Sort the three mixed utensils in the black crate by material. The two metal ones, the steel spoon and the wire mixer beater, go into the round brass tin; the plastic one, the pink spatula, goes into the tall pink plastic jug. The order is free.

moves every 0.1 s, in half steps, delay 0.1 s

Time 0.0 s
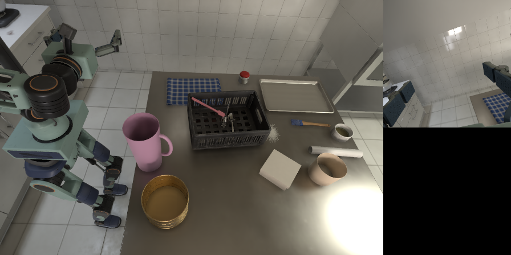C553 R436582390499506600600505501138e350567328

hold
R506504501500502500500
R515512505499508502492
R530526511496516504500
R546540514493522505484
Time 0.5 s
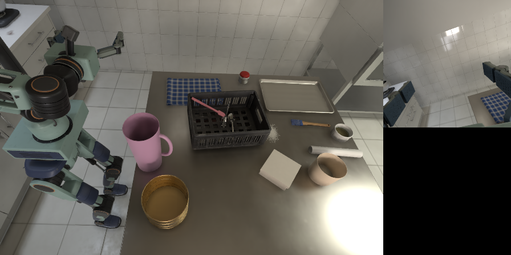C553 R439583391503507600600506497135e350567329

R563554518492530507500
R574564522490538511491
R580570523488542510500
R582570523488540510489e506482537
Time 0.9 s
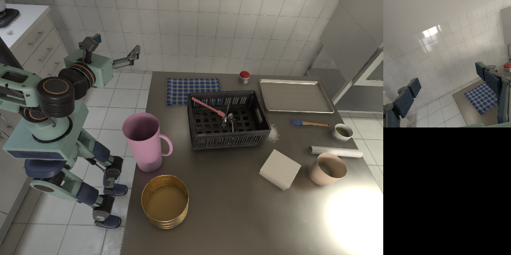C553 R453596395526514596596511473114e351563336

R583570522488542510500e512484533
R582570523488542510489e516482535
R582572523487542512500e522482536
R585572523487542512489
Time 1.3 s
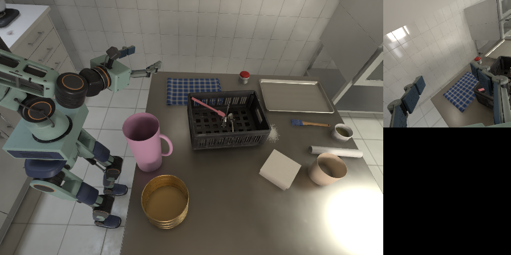C553 R468609400548523585585514449100e354558343

R585570523488544510500
R580568523488542510489
R578572523488542510500
R580570523488542510489
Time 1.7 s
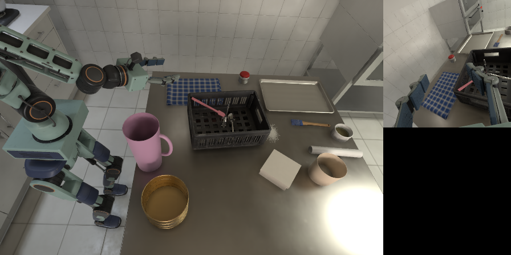C553 R489626406570535562561515422081e364554354

R580574523487542512500
R582572523488542510490
R582572523488544510500
R580572523490542511490e567534657
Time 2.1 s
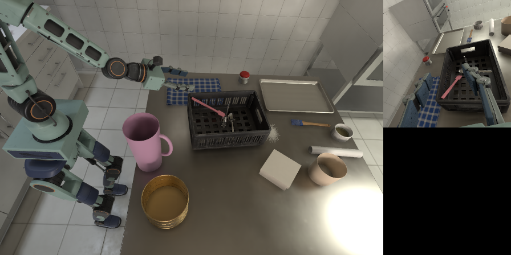C553 R506642410582546534533511406065e380552378

R580570524490542511500e559560686
R581564525487540507490e548584690
R580560523488538505500e546598662
R581560516490534506500e554602624
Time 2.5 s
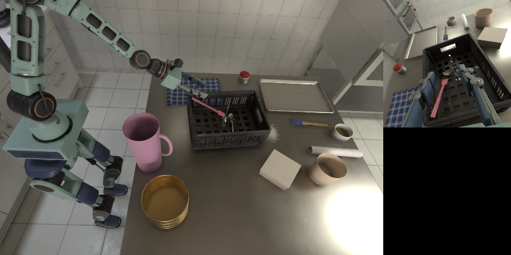C553 R523657415584554505503504400050e393564413

R572554512494524504500e558584576
R563546503497514501500e555564541
R547534501500506500500
R534522499
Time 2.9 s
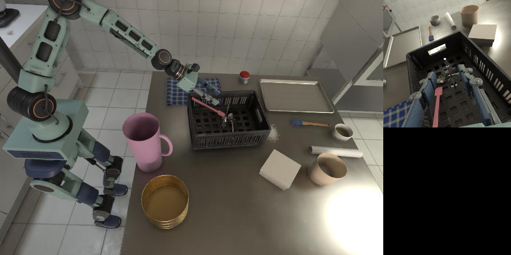C553 R538669417582557489487500401050e405581431

R518508500
R506502501
hold
hold
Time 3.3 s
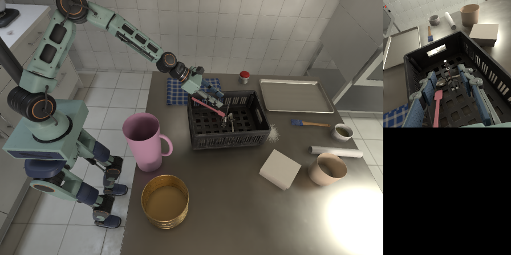C553 R541671417582557489487500401050e409585432

hold
R504502497
R510506498
R517512497
R520518496500500500494
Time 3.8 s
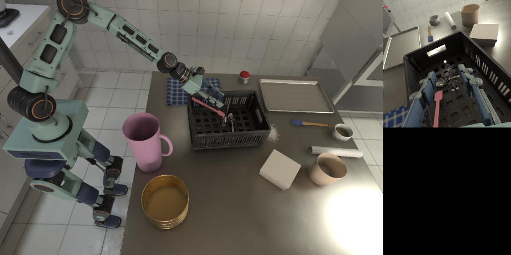C553 R542671417582557489487500401050e410586432

R525520495e522526509
R530522495500500500489e525530508
R529522496e527526500
R527520496500500500494e527520496
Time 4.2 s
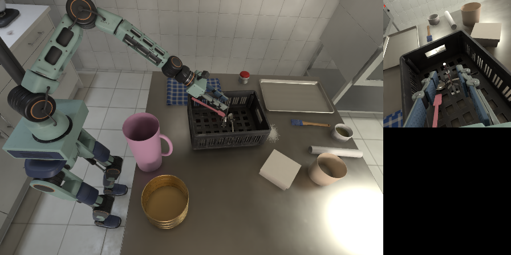C553 R548676416581557489487500401038e416591433

R524514496e522516496
R518512496e517514497
R512510499e510510498
R509506500e507508499
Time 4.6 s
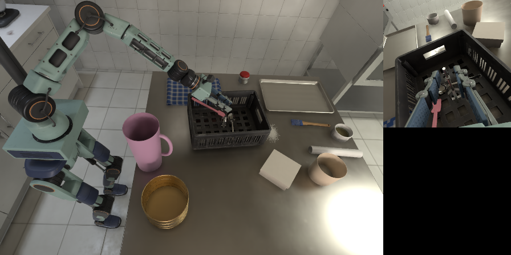C553 R552679415581557489487500401032e421594432

Re503504499
R500500500500500500497
hold
hold
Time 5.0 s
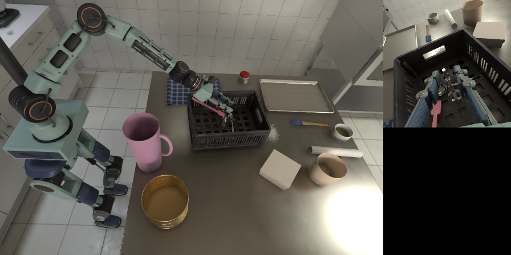C553 R554681415581557489487500401032e422595431

R500500500500500500478
hold
hold
hold
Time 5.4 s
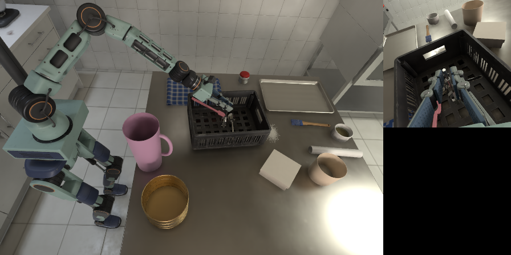C553 R554680415581557489487500401012e421595431

hold
hold
R500492500
R500482500500502500500
R499462497500504500500
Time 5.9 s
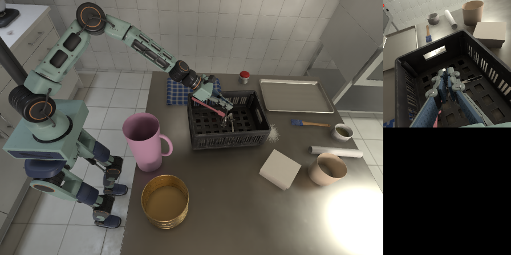C553 R554679415581557489487500401005e421595431

R498444495500504500500
R494428486501508503500
R488418474502510505500
R481414457502512505500
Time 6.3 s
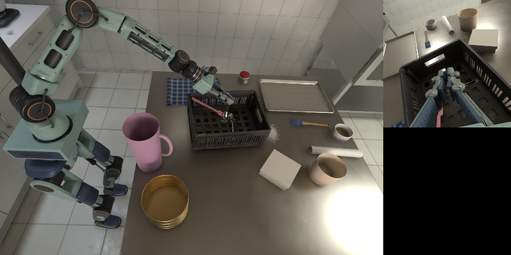C553 R553667413580558485482500402005e420585422

R472424441504514506500
R465432431504516506500
R465436422501516507500
R463444419501514507500
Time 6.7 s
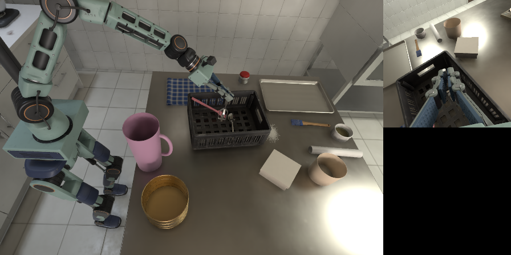C553 R547650399576562478471501404005e415571405

R462452416502514505500
R459468412502516505500
R457486411503516508500
R455502406501516507500e477484475
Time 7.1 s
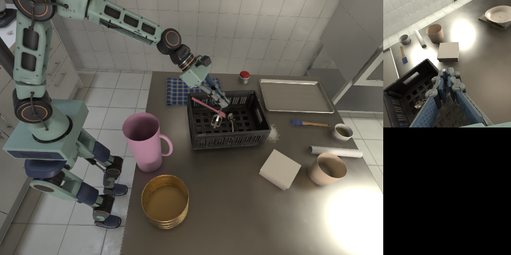C553 R538641381570565471461501408005e408563394

R454510401502516505500e479486478
R455514403502516505500e483488476
R455514403501516507500e486490475
R455514403501516507500
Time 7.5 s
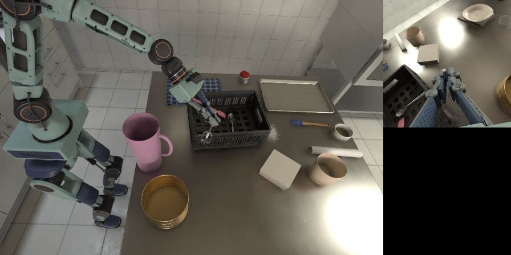C553 R528643359563569464451500413005e404560388

R453514402501516507500
R455514403502516505500
R454516401504516506500
R453516402503514508500
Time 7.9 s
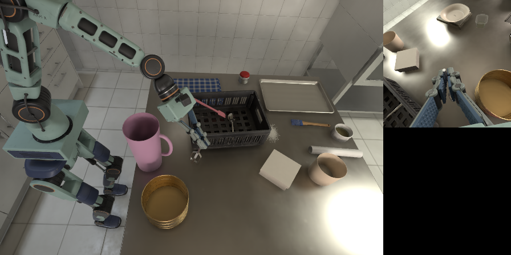C553 R518646338555572458441499420005e401558382

R454514405501514507500
R454514405502516505500
R455514406502516505500
R458514414502514505500
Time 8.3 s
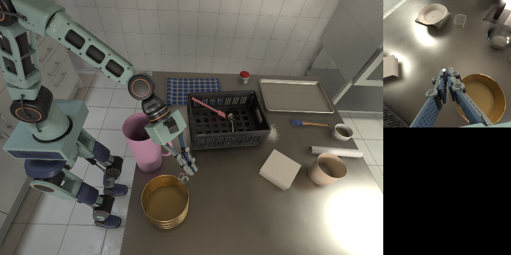C553 R508650316547575454432497427005e401558376

R465510427500512504500
R476506450500508504500
R485504468501506503500
R494502486
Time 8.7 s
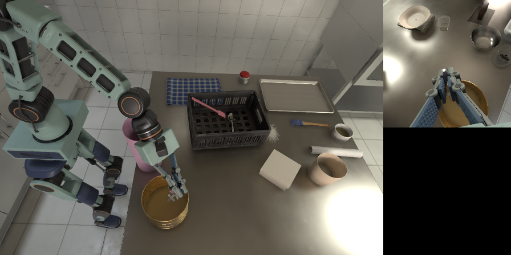C553 R502652303541577451427496431005e402558372

hold
hold
hold
R500500500
R500504500
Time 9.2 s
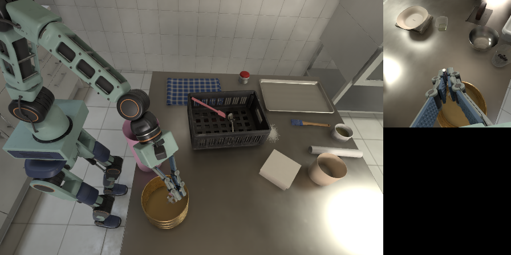C553 R501652301541577451426496432005e403558371

R501512498e505502494
R504524497e512506490
R504538496e521510493
R506552496e532514498
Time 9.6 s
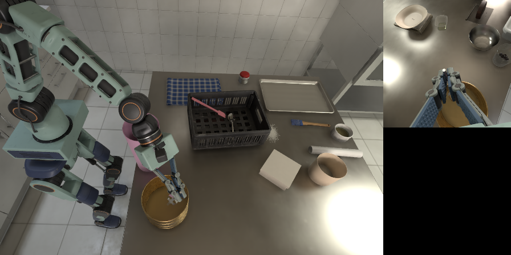C553 R502656301541577451426496432005e404559370

R507566495e544520502
R507570495e549524505
R506568496e547526508
R506560496e546526512
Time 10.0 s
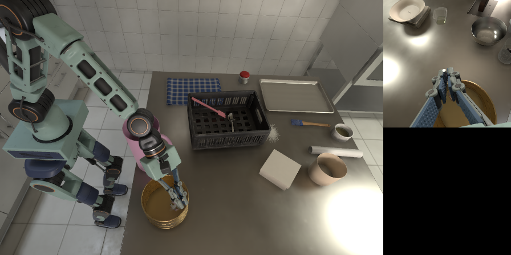C553 R503670300540577451426495432005e413563370

R504554497e540526509
R503542499e530520506
R501530498e522516505
R500522500e516510504
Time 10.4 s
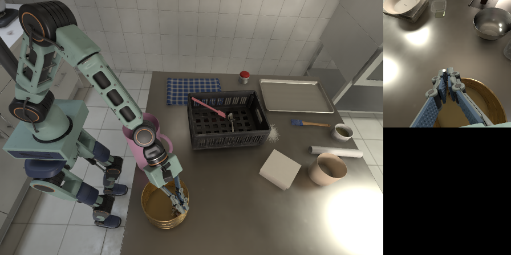C553 R504681299540577451426496432005e421568372

R500512500e509506504
R500506500e505504503
R499504502e502502501
Re500502500
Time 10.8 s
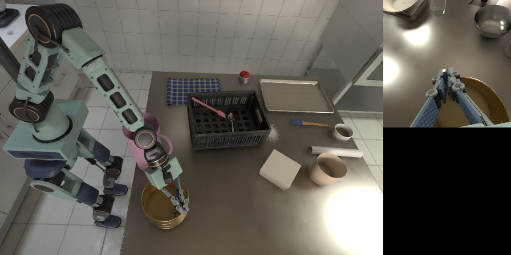C553 R504683299541577451426496432005e424570373

hold
R500502500
R500502500499500502530
hold
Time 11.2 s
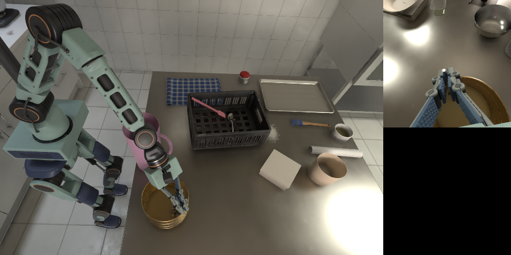C553 R504683299541577451426495432005e424570373

hold
hold
hold
hold
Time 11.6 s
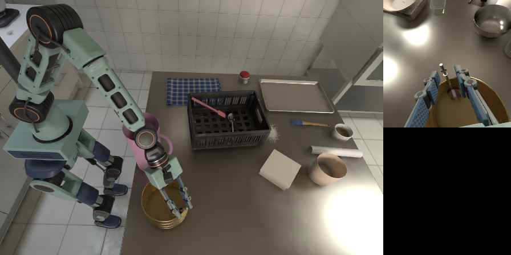C553 R504683299540577450426495432036e424570373

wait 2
R496492503
R493482510
R487468518
R482458527501500498500
R489454539503502499500
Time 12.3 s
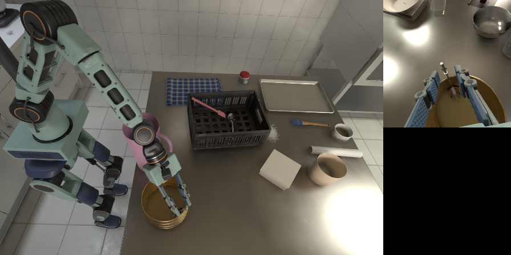C553 R502679301540577450426495432036e420568374

R498456553507506499500
R515470568512508499500
R531486576514510498500
R545500583517514497500e512504499
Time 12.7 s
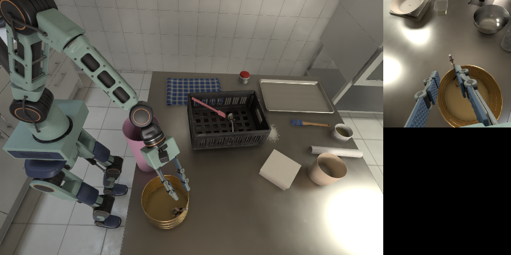C553 R502671312540579453424499435036e411562375

R552506589520514496500e520510492
R553508590520514496500e524512488
R554508592520514496500e528516485
R554508588520514496500e531518487
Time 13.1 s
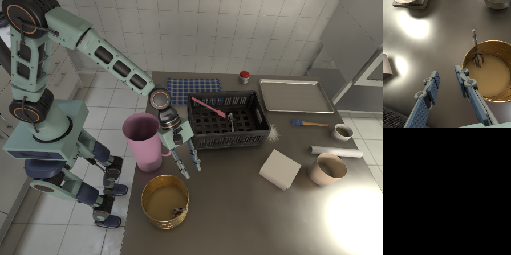C553 R512671332537584460418509444036e415564375

R554508588521514495500e533522483
R553506590521514495500e535524484
R553506590521514495500e538528488
R556508593522514496500e541532489
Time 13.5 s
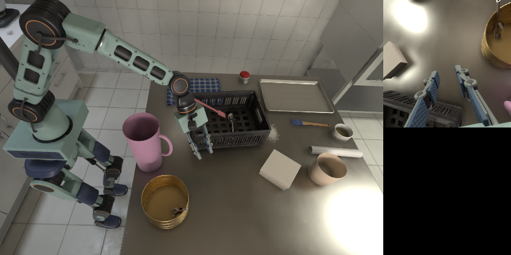C553 R524673351535588469413519455036e422569372

R554508588521514495500e542536492
R554506588521512495500e542538492
R554506592521512495500e545542500
R555508590520514496500e546548503
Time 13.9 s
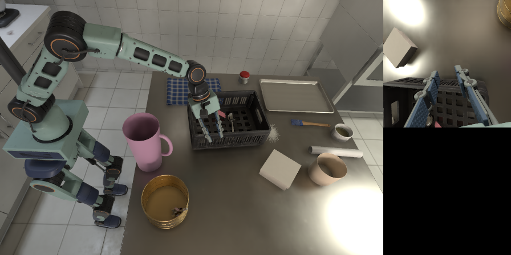C553 R536674371535591479409527469036e431577370

R553508590520514496500e545550509
R553508590521514495500e544554511
R553508590521514495500e542556519
R553512587521512495500e539558529
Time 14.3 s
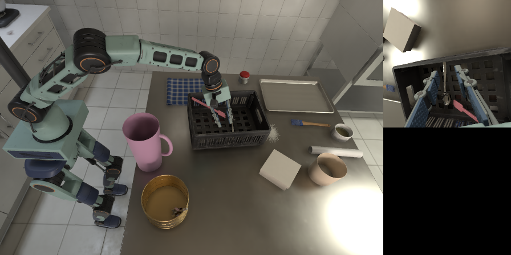C553 R547676391535593489407533483036e442588372

R550518579518512496500e538564528
R539532564513510496500e532560521
R530546542509506496500e525550517
R521562524506502496500e519542512
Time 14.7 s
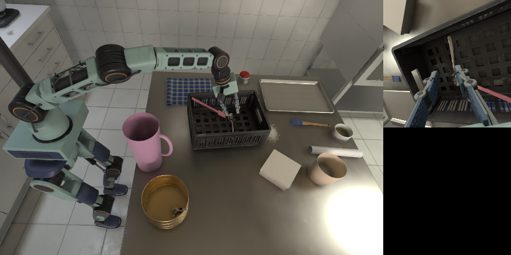C553 R557679407536593497407536496036e451602378

R514576512
R507572504501500498500
R504562500
R503544499
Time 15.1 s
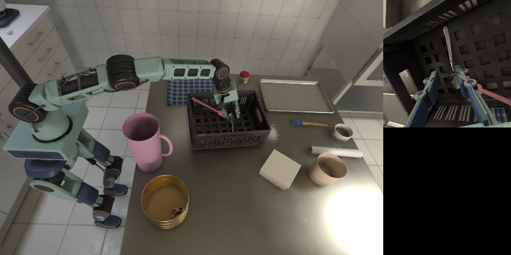C553 R561695411537593500407537499036e454611381

R503528499
R500512500
R500504500
hold
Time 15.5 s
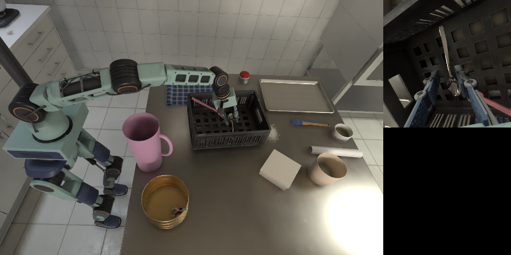C553 R561702411538593500407538499036e456615381

hold
R500504500
R502510501500502500497
R504518502
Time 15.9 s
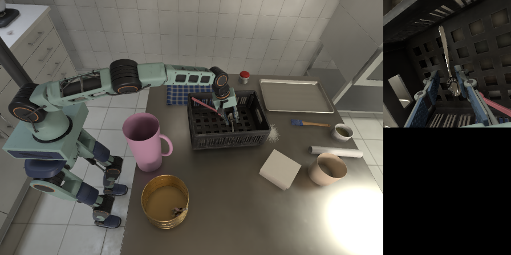C553 R561702411538593500407538499036e456615381

R506522501500500500489
R509526500
R510530503500502500493
R510526503
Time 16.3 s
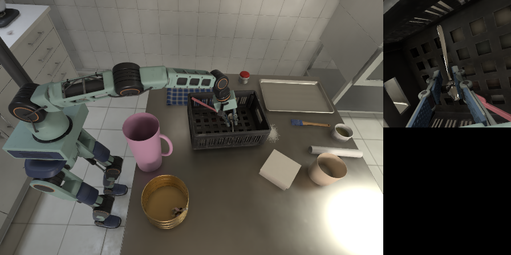C553 R562706411538593500407538500025e457619382

R508522502
R505514498
R504508500
R503502499
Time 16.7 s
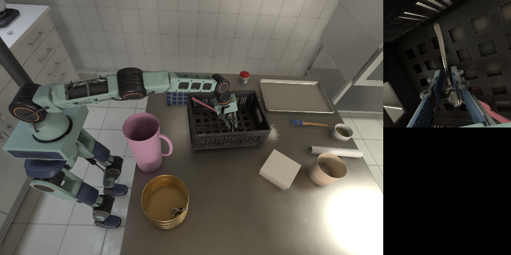C553 R564712412537593499407537500020e458625384

R500502500502500501497
hold
R500500500500500500487
hold
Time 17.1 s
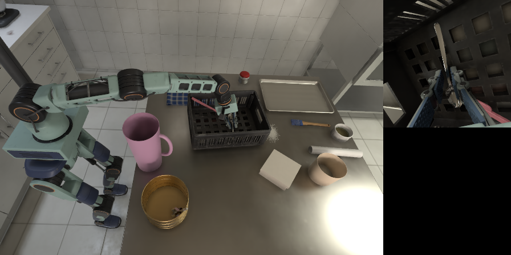C553 R564712412537593500407537501017e458626383

hold
hold
hold
R500492500500500500497
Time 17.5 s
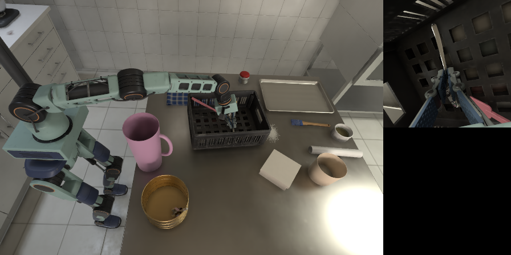C553 R565712412537593500407537500006e458626384

R500482500
R501464498
R500446500
R500422500
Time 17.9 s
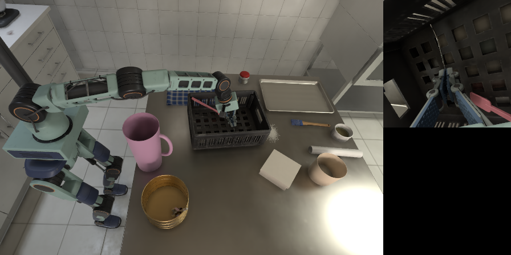C553 R565707412537593500407537500002e458624383

R498408499
R500400500
R498398499
R493404492498496499500
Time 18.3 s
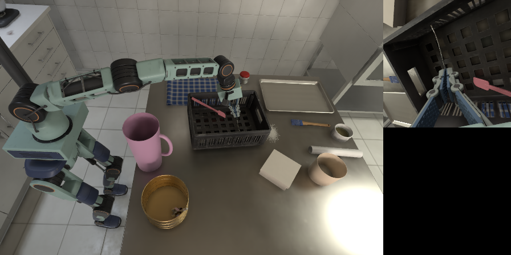C553 R565687412537593500407537500002e456616383

R483418480495490497500
R472436461490480493500
R458456445487472491500
R444474429485466490500e435396429
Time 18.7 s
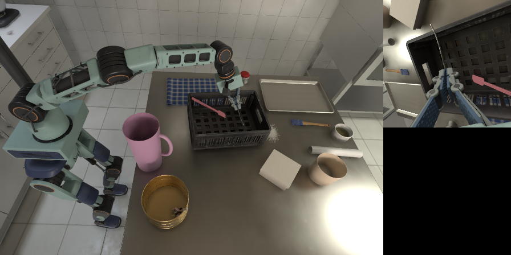C553 R560671406541591499409541488002e451602378

R436486423483460489500
R434492422480458490500
R431494418479458489500
R432494421480458490500
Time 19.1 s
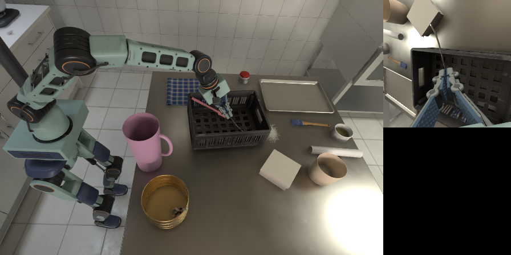C553 R547667389550586500422545457002e435581362

R430494418480456490500
R431494418480458490500
R433496419480458490500
R433498419479456489500
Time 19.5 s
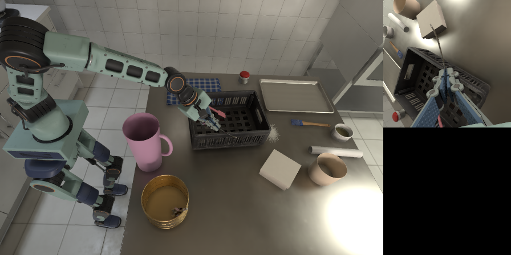C553 R532665371558581504445543428002e417570350

R435504420480458490500
R434508418480458490500
R435510420481458488500
R434512418481456488500
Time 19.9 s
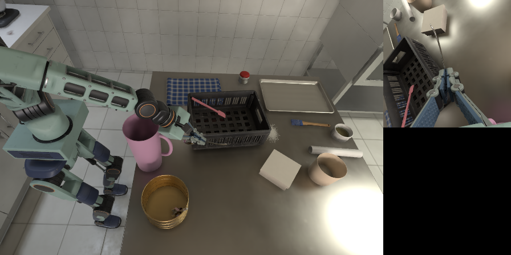C553 R519665356562578510470535411002e401568334

R436510418481458488500
R437510417481458488500
R434510418481458488500
R435510416481458488500
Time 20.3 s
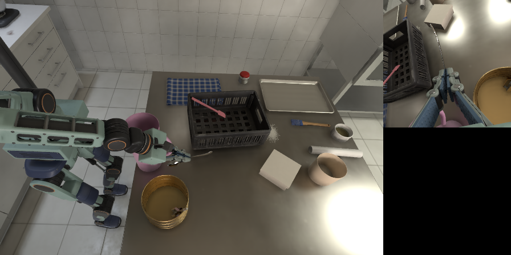C553 R503668336565573521508521402002e381580309

R436512418481458488500
R442512428483462489500
R450512439485468490500
R467508459489478495500
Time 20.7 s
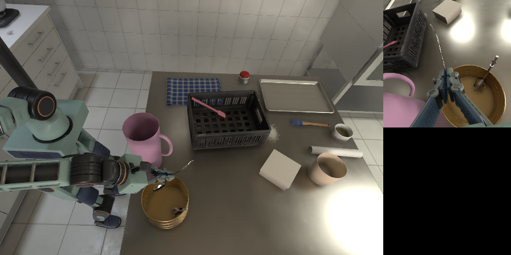C553 R490669319565570530537505407002e360607292

R479506474495484497500
R490504488
hold
R500500500497500501500
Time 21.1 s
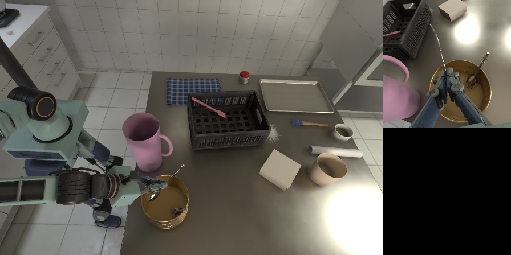C553 R486670314564569533546501411002e354617289

hold
R502502501500500500500
R504508502504498497500
R507514499504496496500
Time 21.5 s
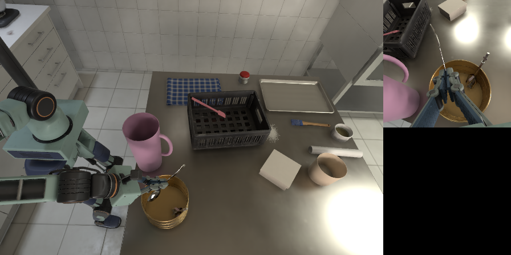C553 R486671314564570533546500411002e354616289

R512526499504492491500
R515540501507490486500
R515554501507490486500
R515564501505490489500
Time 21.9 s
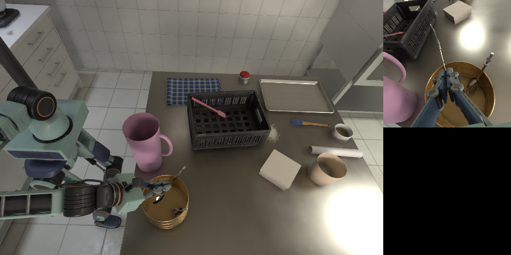C553 R488676314566564539551500414002e354627286

R513570502504494493500
R510570503
R505562503
R503554504500500500500
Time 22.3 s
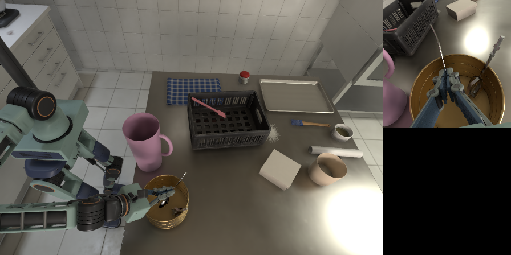C553 R491691314568559544555500416002e356643285

R500542500
R500530500
R500518500
R500512500
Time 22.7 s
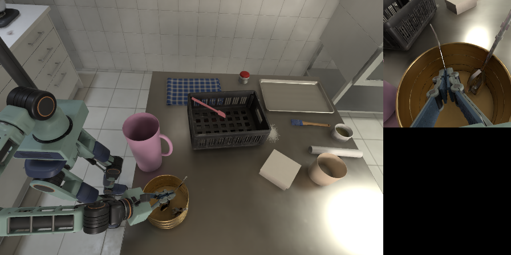C553 R492701315568559544555500416002e357648285

hold
hold
hold
R500500500500500500520
hold
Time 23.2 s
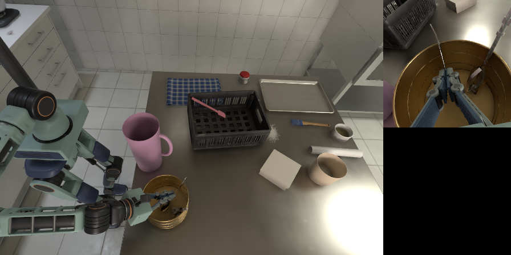C553 R492702315568559544555500416002e357649285

hold
hold
hold
hold
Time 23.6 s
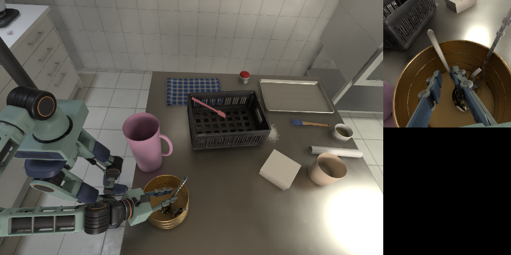C553 R492702315568559544555500416026e357649285

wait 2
R495492497
R488482492
R478470487
R470458480
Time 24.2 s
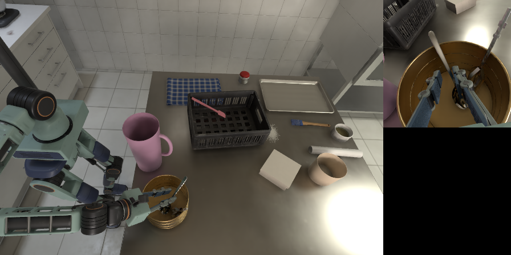C553 R490700314568559544555500416026e356648285

R464444478501500503500
R462432477504502506500
R469422482507506508500
R479418489508508511500
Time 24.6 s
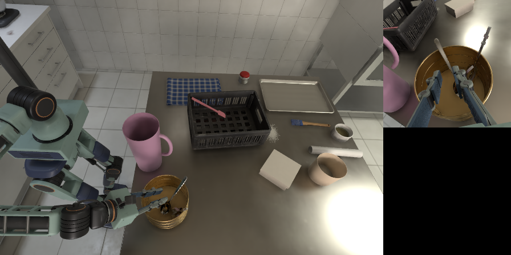C553 R482686309567560544553503415026e349642286

R496422512510510516500
R508428533512514521500
R519440556512516524500
R526450573511516523500
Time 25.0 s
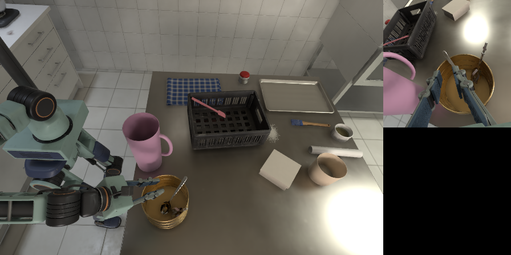C553 R481672311563564543546514412026e349626288

R532458583508516524500
R533462590508518524500
R531464590506518523500
R531462590503516521500
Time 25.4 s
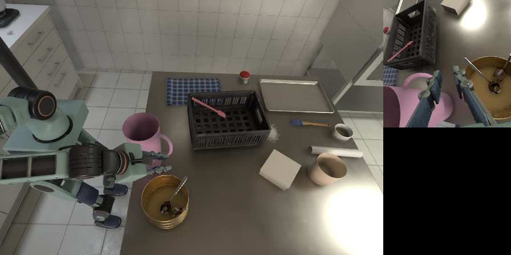C553 R488661332555574540528528408026e361604293

R531462590501516521500e567408558
R533464590500516518500e565414566
R533464590497516514500e562434558
R534468589497516510500e559452552
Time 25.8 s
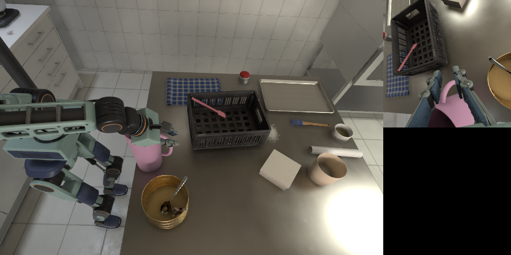C553 R495653352547582533512532406026e376584305

R533480586499516506500e554454558
R534496589498518504500e552452571
R534514589497518501500e549454576
R532530588499516497500e549458581
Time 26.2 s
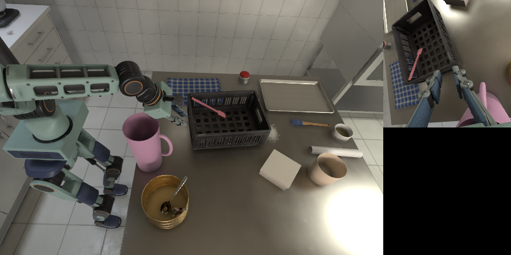C553 R502650371546585526498530405026e389574319

R529542584500516496500e548464582
R529548584503518495500
R531548585504518493500
R531548585504518491500
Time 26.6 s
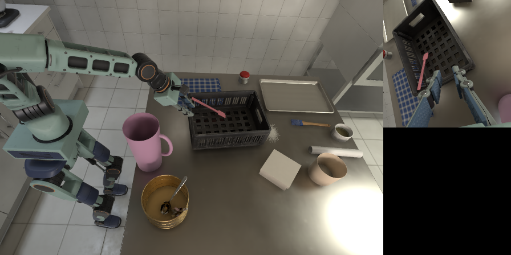C553 R509659390551583520487531406026e400566337

R529548584505516494500
R530546582507516495500
R532548579508516497500
R531550585510516498503e559522574
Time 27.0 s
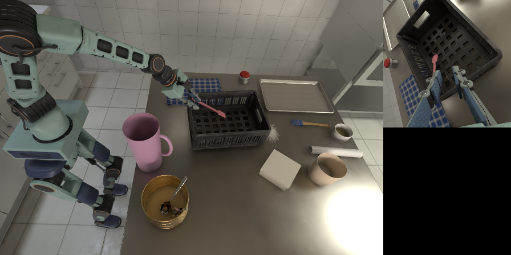C553 R516669409557580517477536410026e411564357

R531556581508516502503
R529558571505514503503
R526556556504510502500
R520552541504506502500
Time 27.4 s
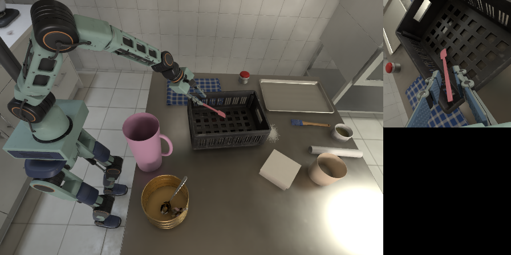C553 R522680426557581515466540415029e424570372

R513540522
R508528511
R503514504
hold
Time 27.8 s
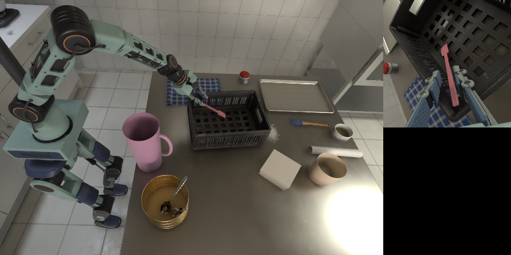C553 R525688431557581515465541416029e431576378

hold
hold
R502506501501500498497
R502512501501498498495
R503518504504498497500
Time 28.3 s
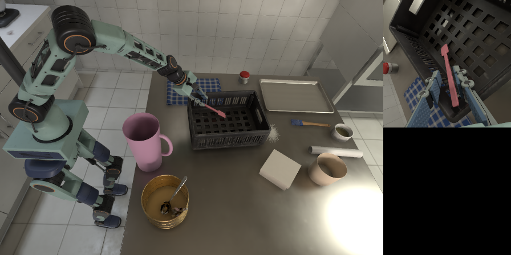C553 R525689431557580515465541416028e431576379

R503522508504498497500
R504528511504498497500
R506530510504498497500
R506528510
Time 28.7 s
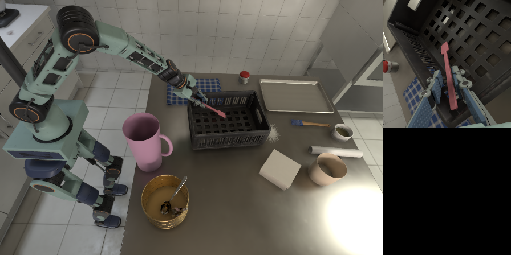C553 R525693432558579518467544416024e432578382

R506520510
R504514504
R504508502
hold
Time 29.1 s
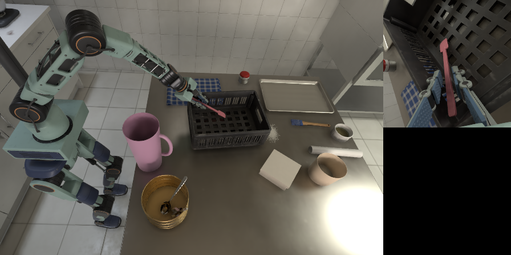C553 R526698434559579519468545417024e435581384

hold
R500500500500500500485
hold
hold
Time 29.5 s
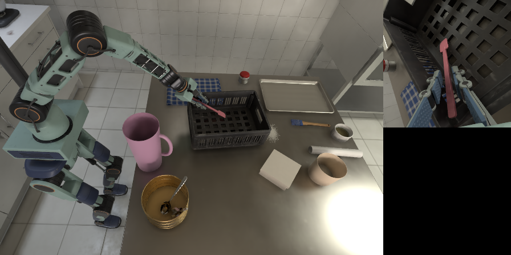C553 R527699434559579519468545417022e435581384

hold
hold
R500500500500500500495
hold
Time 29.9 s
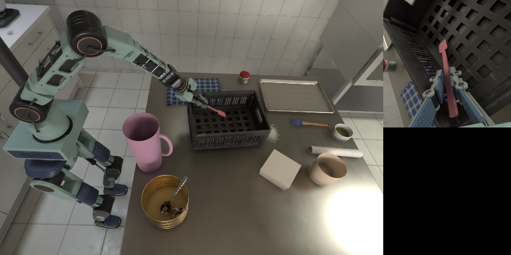C553 R527699434559579519468545417013e435581384

hold
R502492501
R502482501
R503464499
R504448497498502504500
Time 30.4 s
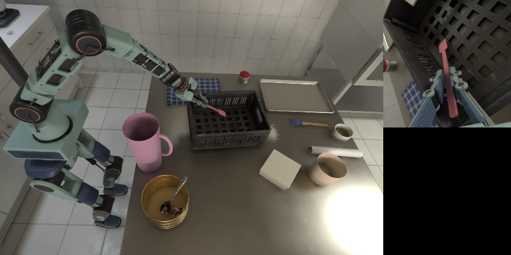C553 R527697434559579519468545417013e435580384

R498432490496502507500
R488422485497502510500
R470418476497504510500
R455418469495504511500
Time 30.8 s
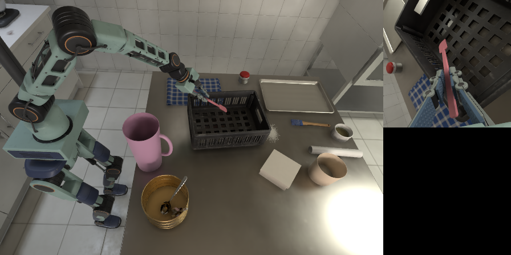C553 R526683432556581517464542416013e430575376

R445426463494502513500
R437428457495504513500
R434428453495504513500
R435430456494504513500
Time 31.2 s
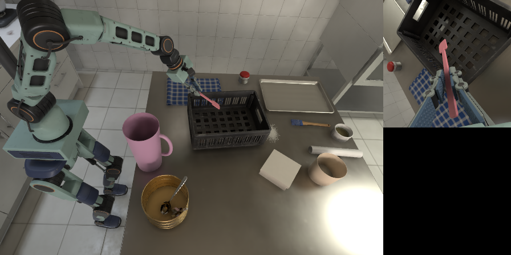C553 R515666424550586513459536416013e418566367

R437432455494504513500
R436430454493506514500e428470486
R435426452495506515500e433476482
R437430452495504513500e438482480
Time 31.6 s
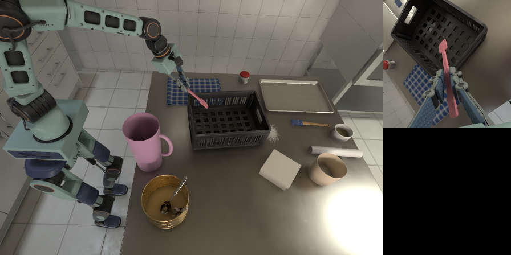C553 R501650414542590508454529416013e401558364

R437430452494504513500e443488476
R436432454494506513500e454494468
R437430452493506514500e469504446
R436428450493504514500e488516422
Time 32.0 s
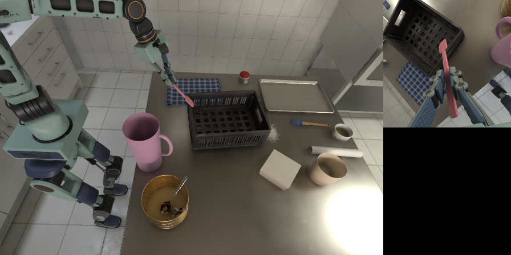C553 R487635405534594503449522417013e388555359

R437428451495506513500e498524416
R436430450495506513500e490520435
R434444449494506513500e480514456
R429460449494506513500e472510461
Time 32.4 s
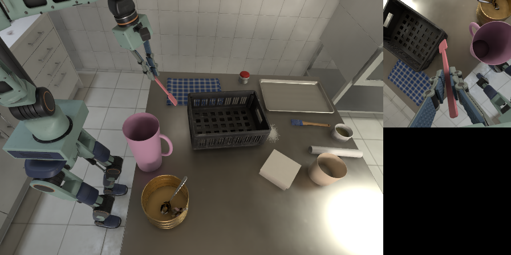C553 R473619395525597500445514418013e385559343

R423480443494506513500
R422498441494506513500
R429510444494506513500
R438514453495504511500
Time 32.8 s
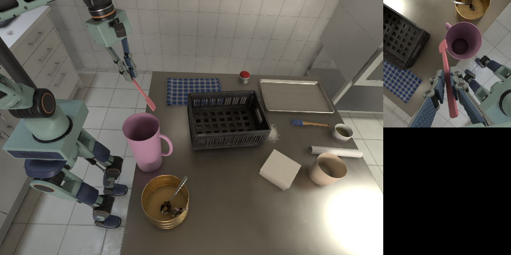C553 R456614383517598495442506419013e378563332

R456512467496504509500
R471508477
R489504490
hold
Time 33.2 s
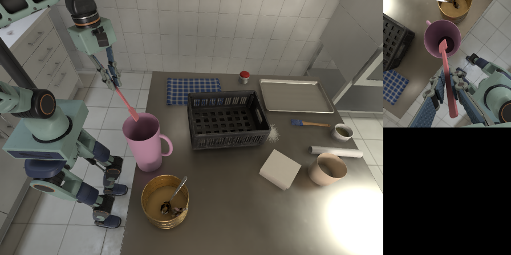C553 R446616376511599492440501420013e373566326

R501500498
hold
hold
hold
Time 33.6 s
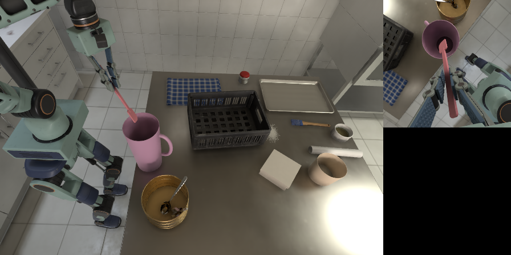C553 R446616375511599492440500420013e373566325

R504508497501500503500
R509518496503500504500
R516532490504500506500
R523544485505500507500
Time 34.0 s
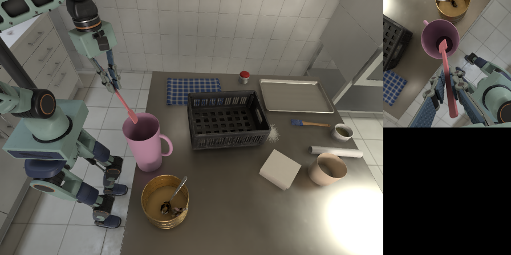C553 R447618375510599493440500420013e374567325

R529558479509500509500e518508491
R532568476511500510500
R535570475510500512500
R535570475508500511500
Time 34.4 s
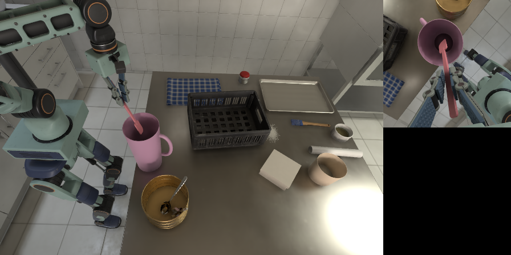C553 R453631371502600499440500420013e379568323

R533570479507500508500
R528574480507500508500
R521572486506500505500
R513572491504500502500
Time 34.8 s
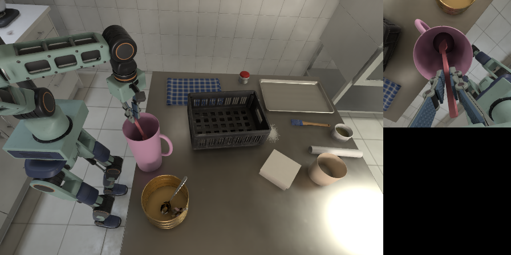C553 R460647366493600505440500420013e388573319

R506572496502500501500
R501574498e520522483
R501570498e517520484
R500568500e517518488
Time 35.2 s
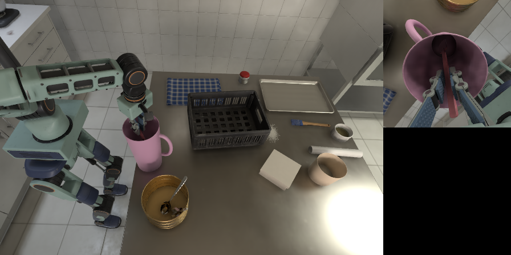C553 R462663365491599507440500420013e394578316

R499560502e515516492
R500550500e513514493
R498536499e512510495
R500526500
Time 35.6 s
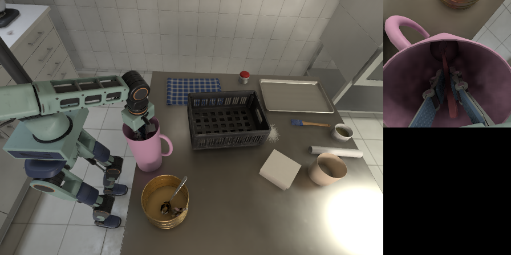C553 R462677365491599507440500420013e398581314

R500518500
R500510500
R500504500
hold
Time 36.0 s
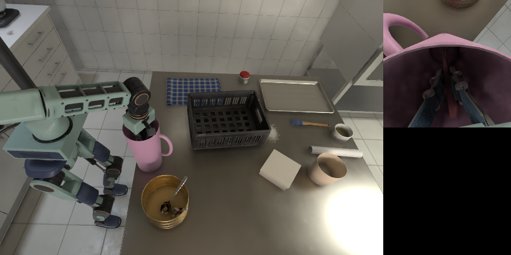C553 R462681365491599507440500420013e399583313

hold
R500500500500500500514
hold
hold
hold
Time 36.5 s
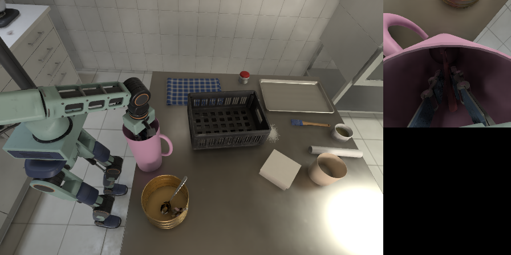C553 R462681365491599507439500420023e399583313

R500494500
R500486500
R501472498
R501456498
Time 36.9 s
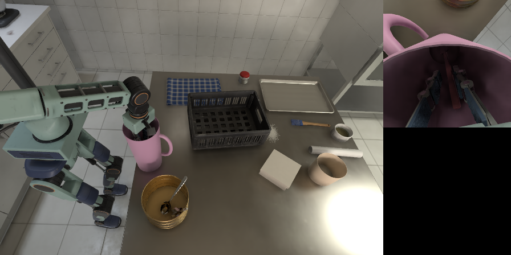C553 R462680365491599507440500420027e399582313

R500438500
R500426500e479482510
R500418500e481484511
R501416498e482482513
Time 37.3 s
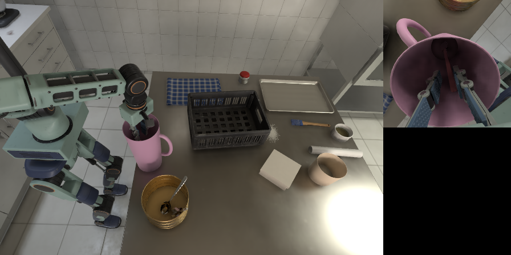C553 R462667365492599507440500420027e394578315

R503416499e485480517
R502418501498500499500e489482517
R504422500495500497507
R510430498493500492500
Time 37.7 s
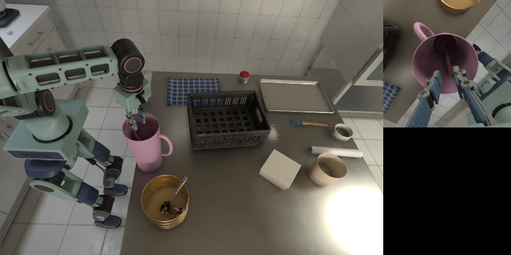C553 R462648364492600506440500420027e390574318

R517442497489500486525
R521452497485500481500
R526458497480500477532
R529464496479500474500
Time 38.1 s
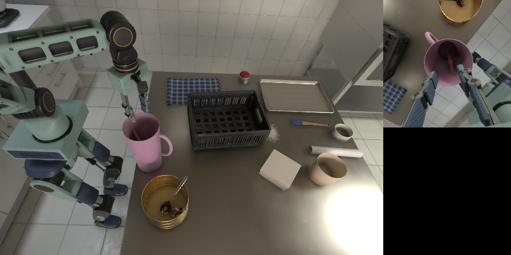C553 R465635364503600498440500420051e386569324

R527468496479500474523
R522474496482500478500
R520480496487500482512
R513486496492500489500
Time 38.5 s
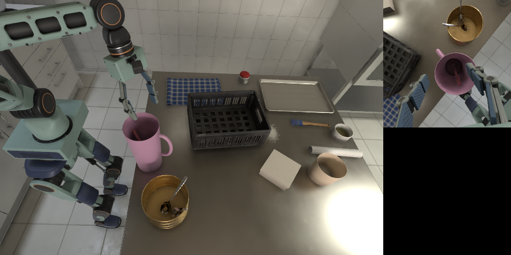C553 R471628363521597484440500420085e381564330

R507492499496500494500
R503496499
hold
hold
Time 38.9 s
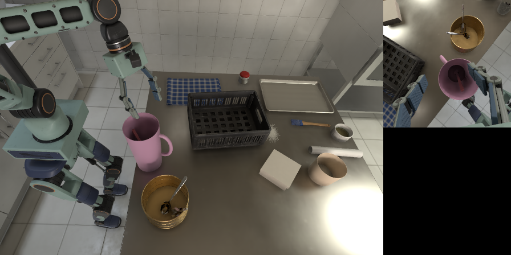C553 R473626363526594480439500420090e380564331

hold
hold
hold
hold
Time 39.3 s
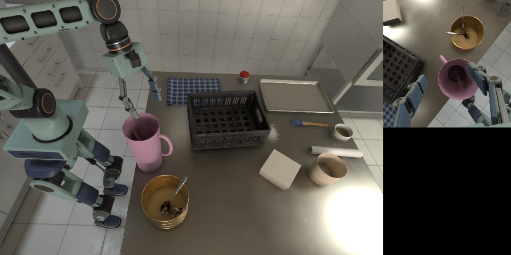C553 R473626363526594480439500420090e380564331

hold
hold
hold
hold
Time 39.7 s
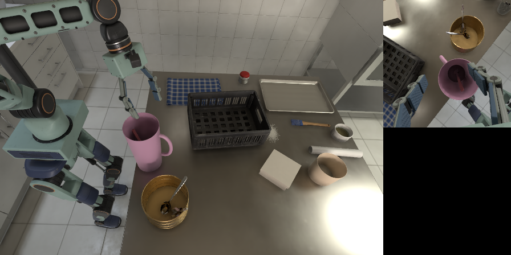C553 R473626363526594480439500420090e380564331

done
